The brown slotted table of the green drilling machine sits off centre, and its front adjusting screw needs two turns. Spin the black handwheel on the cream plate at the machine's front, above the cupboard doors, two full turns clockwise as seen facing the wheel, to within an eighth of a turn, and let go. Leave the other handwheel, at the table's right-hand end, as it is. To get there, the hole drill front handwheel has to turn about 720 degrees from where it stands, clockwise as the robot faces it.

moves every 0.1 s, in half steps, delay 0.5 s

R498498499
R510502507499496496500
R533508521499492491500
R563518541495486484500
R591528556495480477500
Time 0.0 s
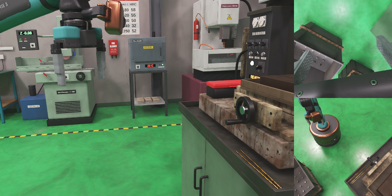C513 R461521392500600500561500579110

R607536567492476472500
R616538570493474470500
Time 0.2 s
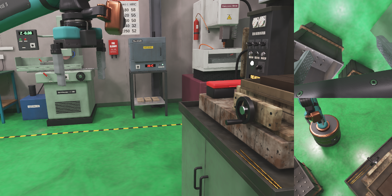C513 R461521392500600500561500579110

R618538571493474468500
R618536571493472468500
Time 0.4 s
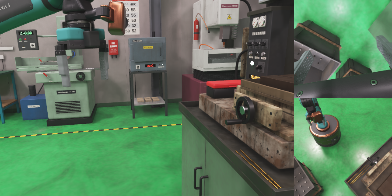C513 R466522395504600499558499582110

R616534572493472468500
R616534572493472468500
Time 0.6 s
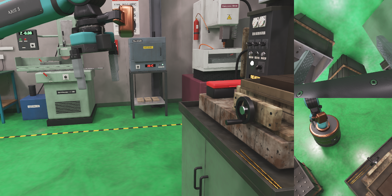C513 R476525401512599497552497585110

R617534574493474468500
R618534572494474467500
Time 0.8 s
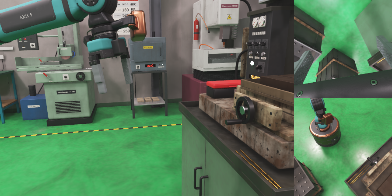C513 R486529407520598496544495589110

R617534574493474468500
R615532574493472468500
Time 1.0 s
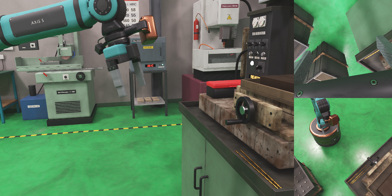C513 R497533413529596495536493593110

R615532574493472468500
R616532572494472467500
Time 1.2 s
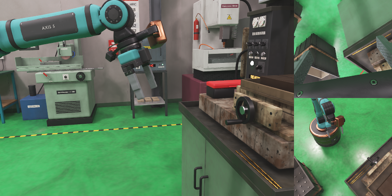C513 R507536419538592496528493596110

R616532572494474467500
R615532574493474468500
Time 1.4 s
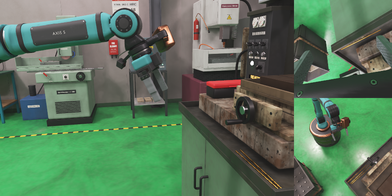C513 R518539425546589497520493598110

R604528568494476471500
R587524557495480475500
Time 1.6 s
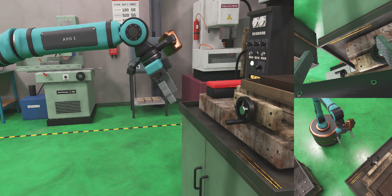C513 R528542432554584499511494599110

R558514537497486482500
R528504519
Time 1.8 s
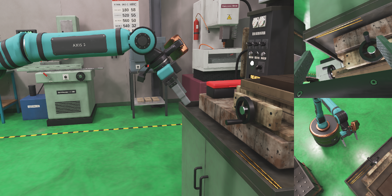C513 R538545438562579502502495600110

hold
hold
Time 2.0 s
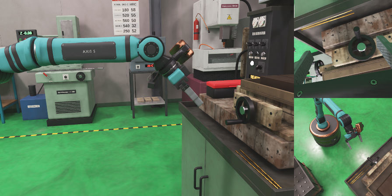C513 R548548444568573506494498600110

hold
hold
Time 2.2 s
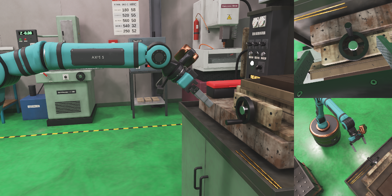C513 R555550448571569508489499599110

hold
hold
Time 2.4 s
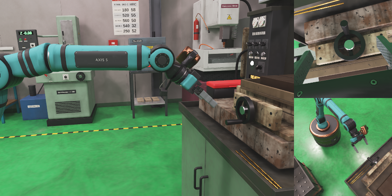C513 R556550449572568509488500599110

R496494501
hold
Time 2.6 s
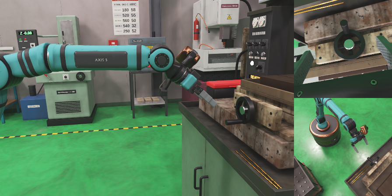C513 R556551449573568509488500599110

hold
R514514502500500500485
R536534505500500500460
R563562511
R579576514500498500476
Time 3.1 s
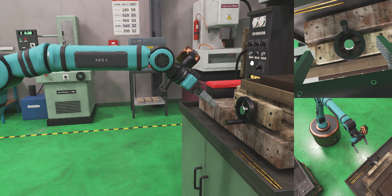C513 R556550449573568509488500599110

R587584517
R587584517
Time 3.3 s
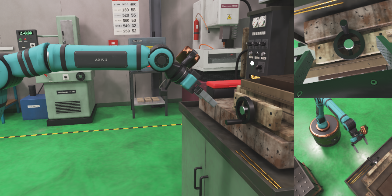C513 R556550449573568509488500599106

R575574515
R561560513
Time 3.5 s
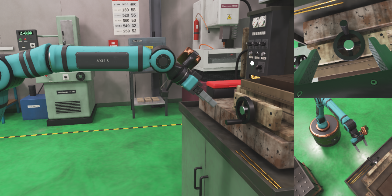C513 R560554450572568509488500599070

R543540509
R530526505
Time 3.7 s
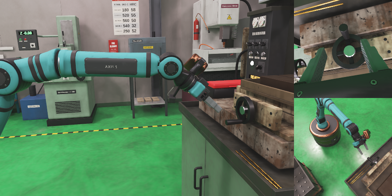C513 R567561451572569509488500599050

hold
R504502501
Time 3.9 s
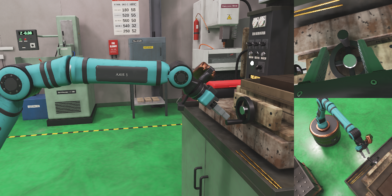C513 R575569452572569509487500599050

hold
R497496501501500498469
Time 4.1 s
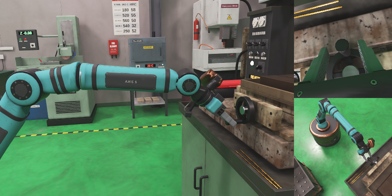C513 R581575454572569509487500599050

hold
hold
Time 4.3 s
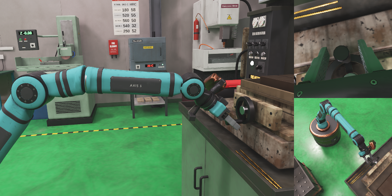C513 R583577454572569509487500599050

hold
R496496499500500500496
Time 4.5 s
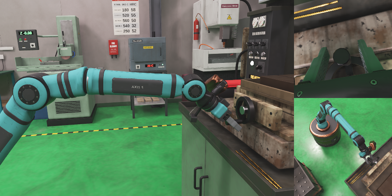C513 R583577454572568510487500599050

hold
hold
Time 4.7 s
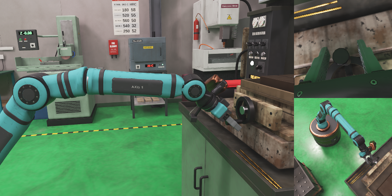C513 R584578454573568510487500599027

hold
R496496507
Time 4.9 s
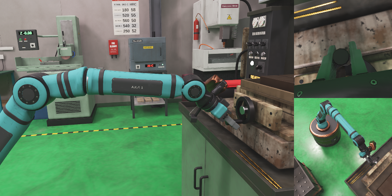C513 R584578454573568510487500599021

R495494517
R492488533
R491478543498500499500
R491462550498500499508
R490448545498500499506
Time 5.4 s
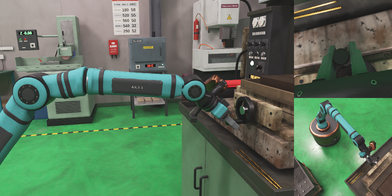C513 R584578454573568510487500599022

R491434535498500499508
R492424518498500499507
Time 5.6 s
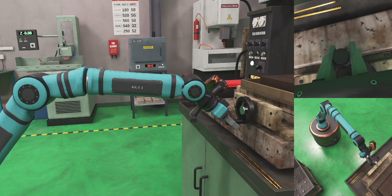C513 R583578455573568510487499599022

R497422497498500499500
R499426477
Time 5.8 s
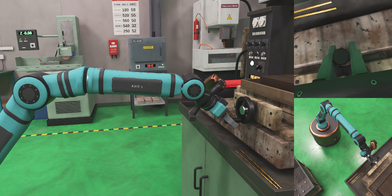C513 R583576459573568510487499599022

R503436457
R505452443
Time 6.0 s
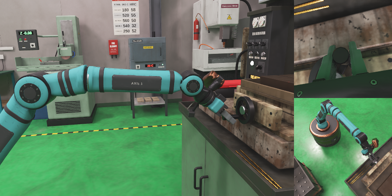C513 R582572463573568510487499599021

R508470429
R509494417
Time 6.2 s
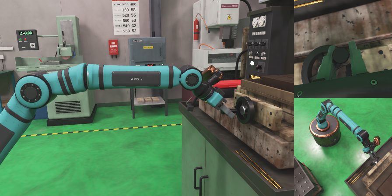C513 R582567465572568510487500599021

R510520415
R511542424
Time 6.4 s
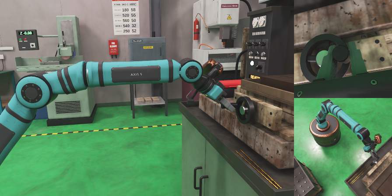C513 R582561464572568510487500599021

R506554447
R504558468
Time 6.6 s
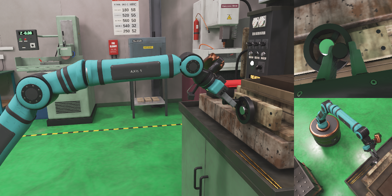C513 R583555460573568510487499599021

R500566485
R497570501
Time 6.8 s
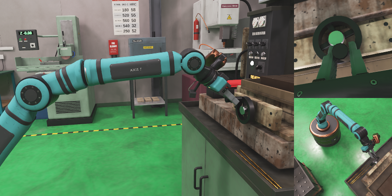C513 R583554453573568510487499599021

R493566521
R492558537
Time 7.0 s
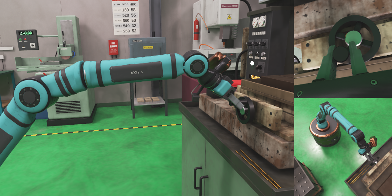C513 R584559446573568510487500599021

R490544553
R489526563
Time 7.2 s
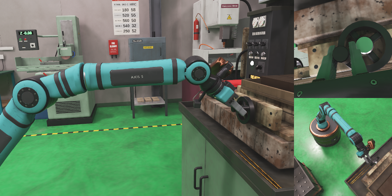C513 R585564443573568510487500599021

R486504571
R486486571
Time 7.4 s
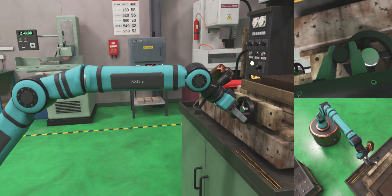C513 R585570444573568510487500599021

R486464565
R487446555
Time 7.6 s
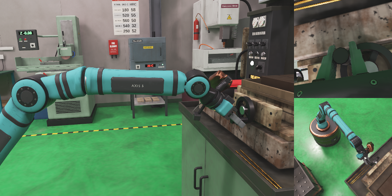C513 R584576448573568510487500599021

R491432537
R493426521
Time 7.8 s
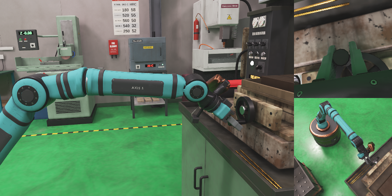C513 R584577452573568510487500599021

R496424499
R498426480
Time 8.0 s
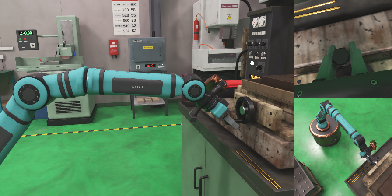C513 R583577458573568510487500599021

R501434458
R503448442
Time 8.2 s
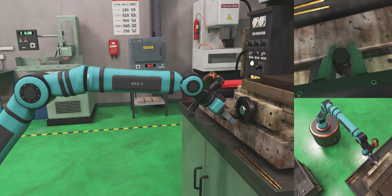C513 R583572463573568510487500599021

R507466425
R510492415
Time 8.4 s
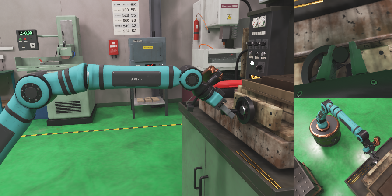C513 R582567465572568510487500599021

R512518416
R509536430
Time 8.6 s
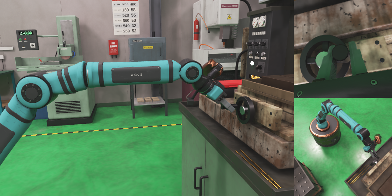C513 R582561464572568510487500599021

R507552450
R504558468
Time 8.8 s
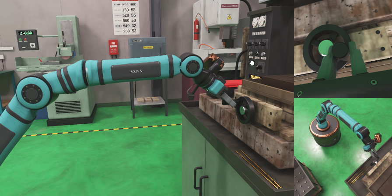C513 R583556460573568510487499599021

R501566484
R498570499
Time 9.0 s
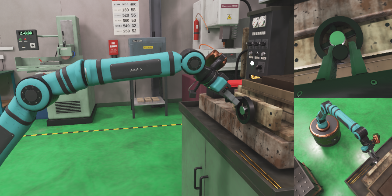C513 R583555452572568510487499599021

R494566519
R492558533
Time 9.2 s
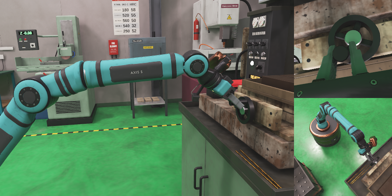C513 R585559445573568510487499599021

R491542543
R489528547
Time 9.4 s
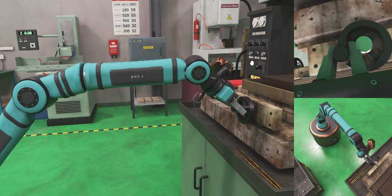C513 R585563443573568510487500599021

R491512543
R492502533
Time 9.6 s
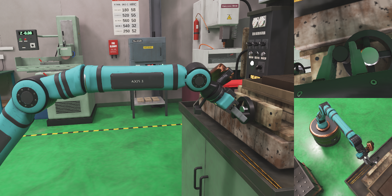C513 R585569444573568509487500599021

R495498517
R495496509
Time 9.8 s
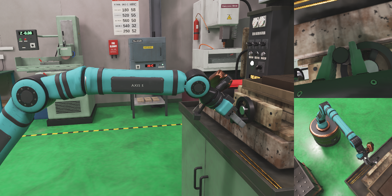C513 R585574446573568510487500599021

hold
hold
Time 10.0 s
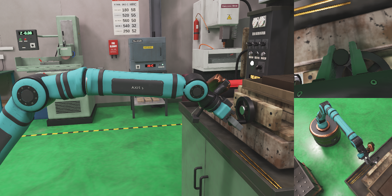C513 R584577450573568510487500599021

hold
hold
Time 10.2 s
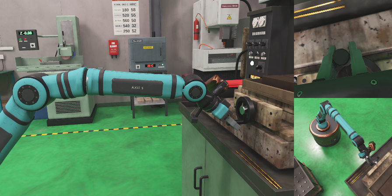C513 R584578453573568510487500599021

R498496499500500500500
hold
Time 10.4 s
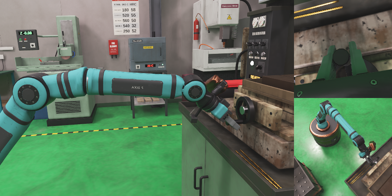C513 R584578453573568510487500599022

hold
hold
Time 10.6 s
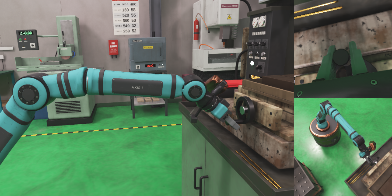C513 R584578454573568510487500599022

hold
hold
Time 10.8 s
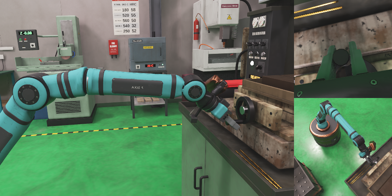C513 R584578454573568510487500599022

hold
hold
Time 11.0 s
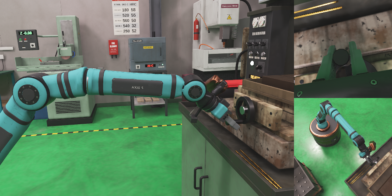C513 R584578454573568510487500599022

R498496499500500500523
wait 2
R496496499
R496496499500500500512
R485488500
R473476500500500500523
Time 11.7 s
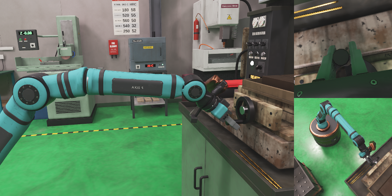C513 R584578454572568510487500599044

R449456497
R429440492500500500524
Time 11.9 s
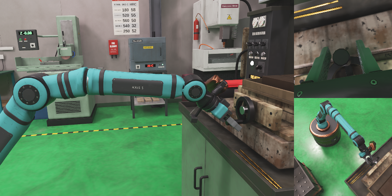C513 R584578454572568510487500599045

R416430488
R409426488500500500509
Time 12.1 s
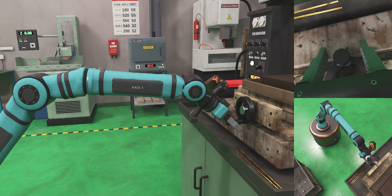C513 R584578453572568510487500599057

R410426486
R410426486
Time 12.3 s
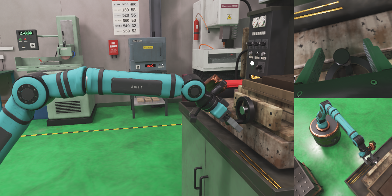C513 R581576453572568510487500599080

R418432487
R430444491
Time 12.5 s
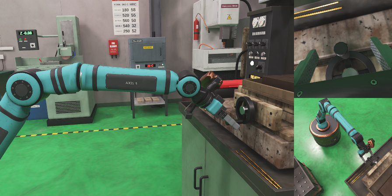C513 R575571453572568510487500599102

R452462493
hold
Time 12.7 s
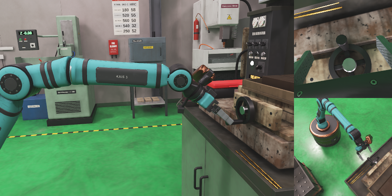C513 R567565452573568510487500599110

hold
hold
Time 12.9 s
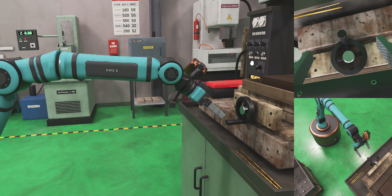C513 R560559451573568510487500599110

hold
hold
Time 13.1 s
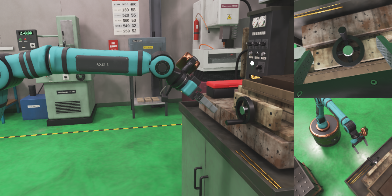C513 R554554450573568510487500599110

hold
hold
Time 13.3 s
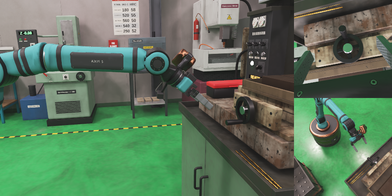C513 R552553450573568510487500599110

hold
hold
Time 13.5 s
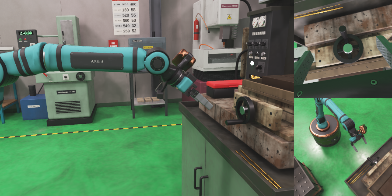C513 R552553450572568510487500599110

hold
hold
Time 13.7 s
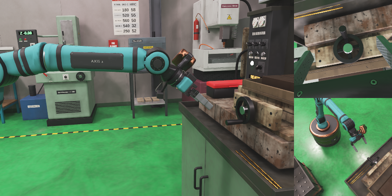C513 R552553450572568510487500599110

hold
hold
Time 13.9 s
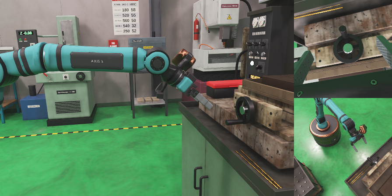C513 R552553450572568510487500599110

hold
hold
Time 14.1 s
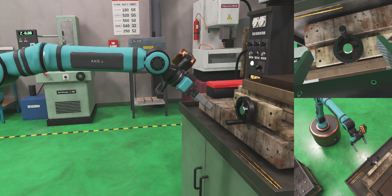C513 R552553450572568510487500599110

hold
hold
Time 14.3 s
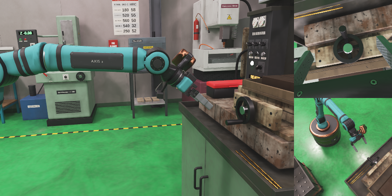C513 R552553450572568510487500599110

done
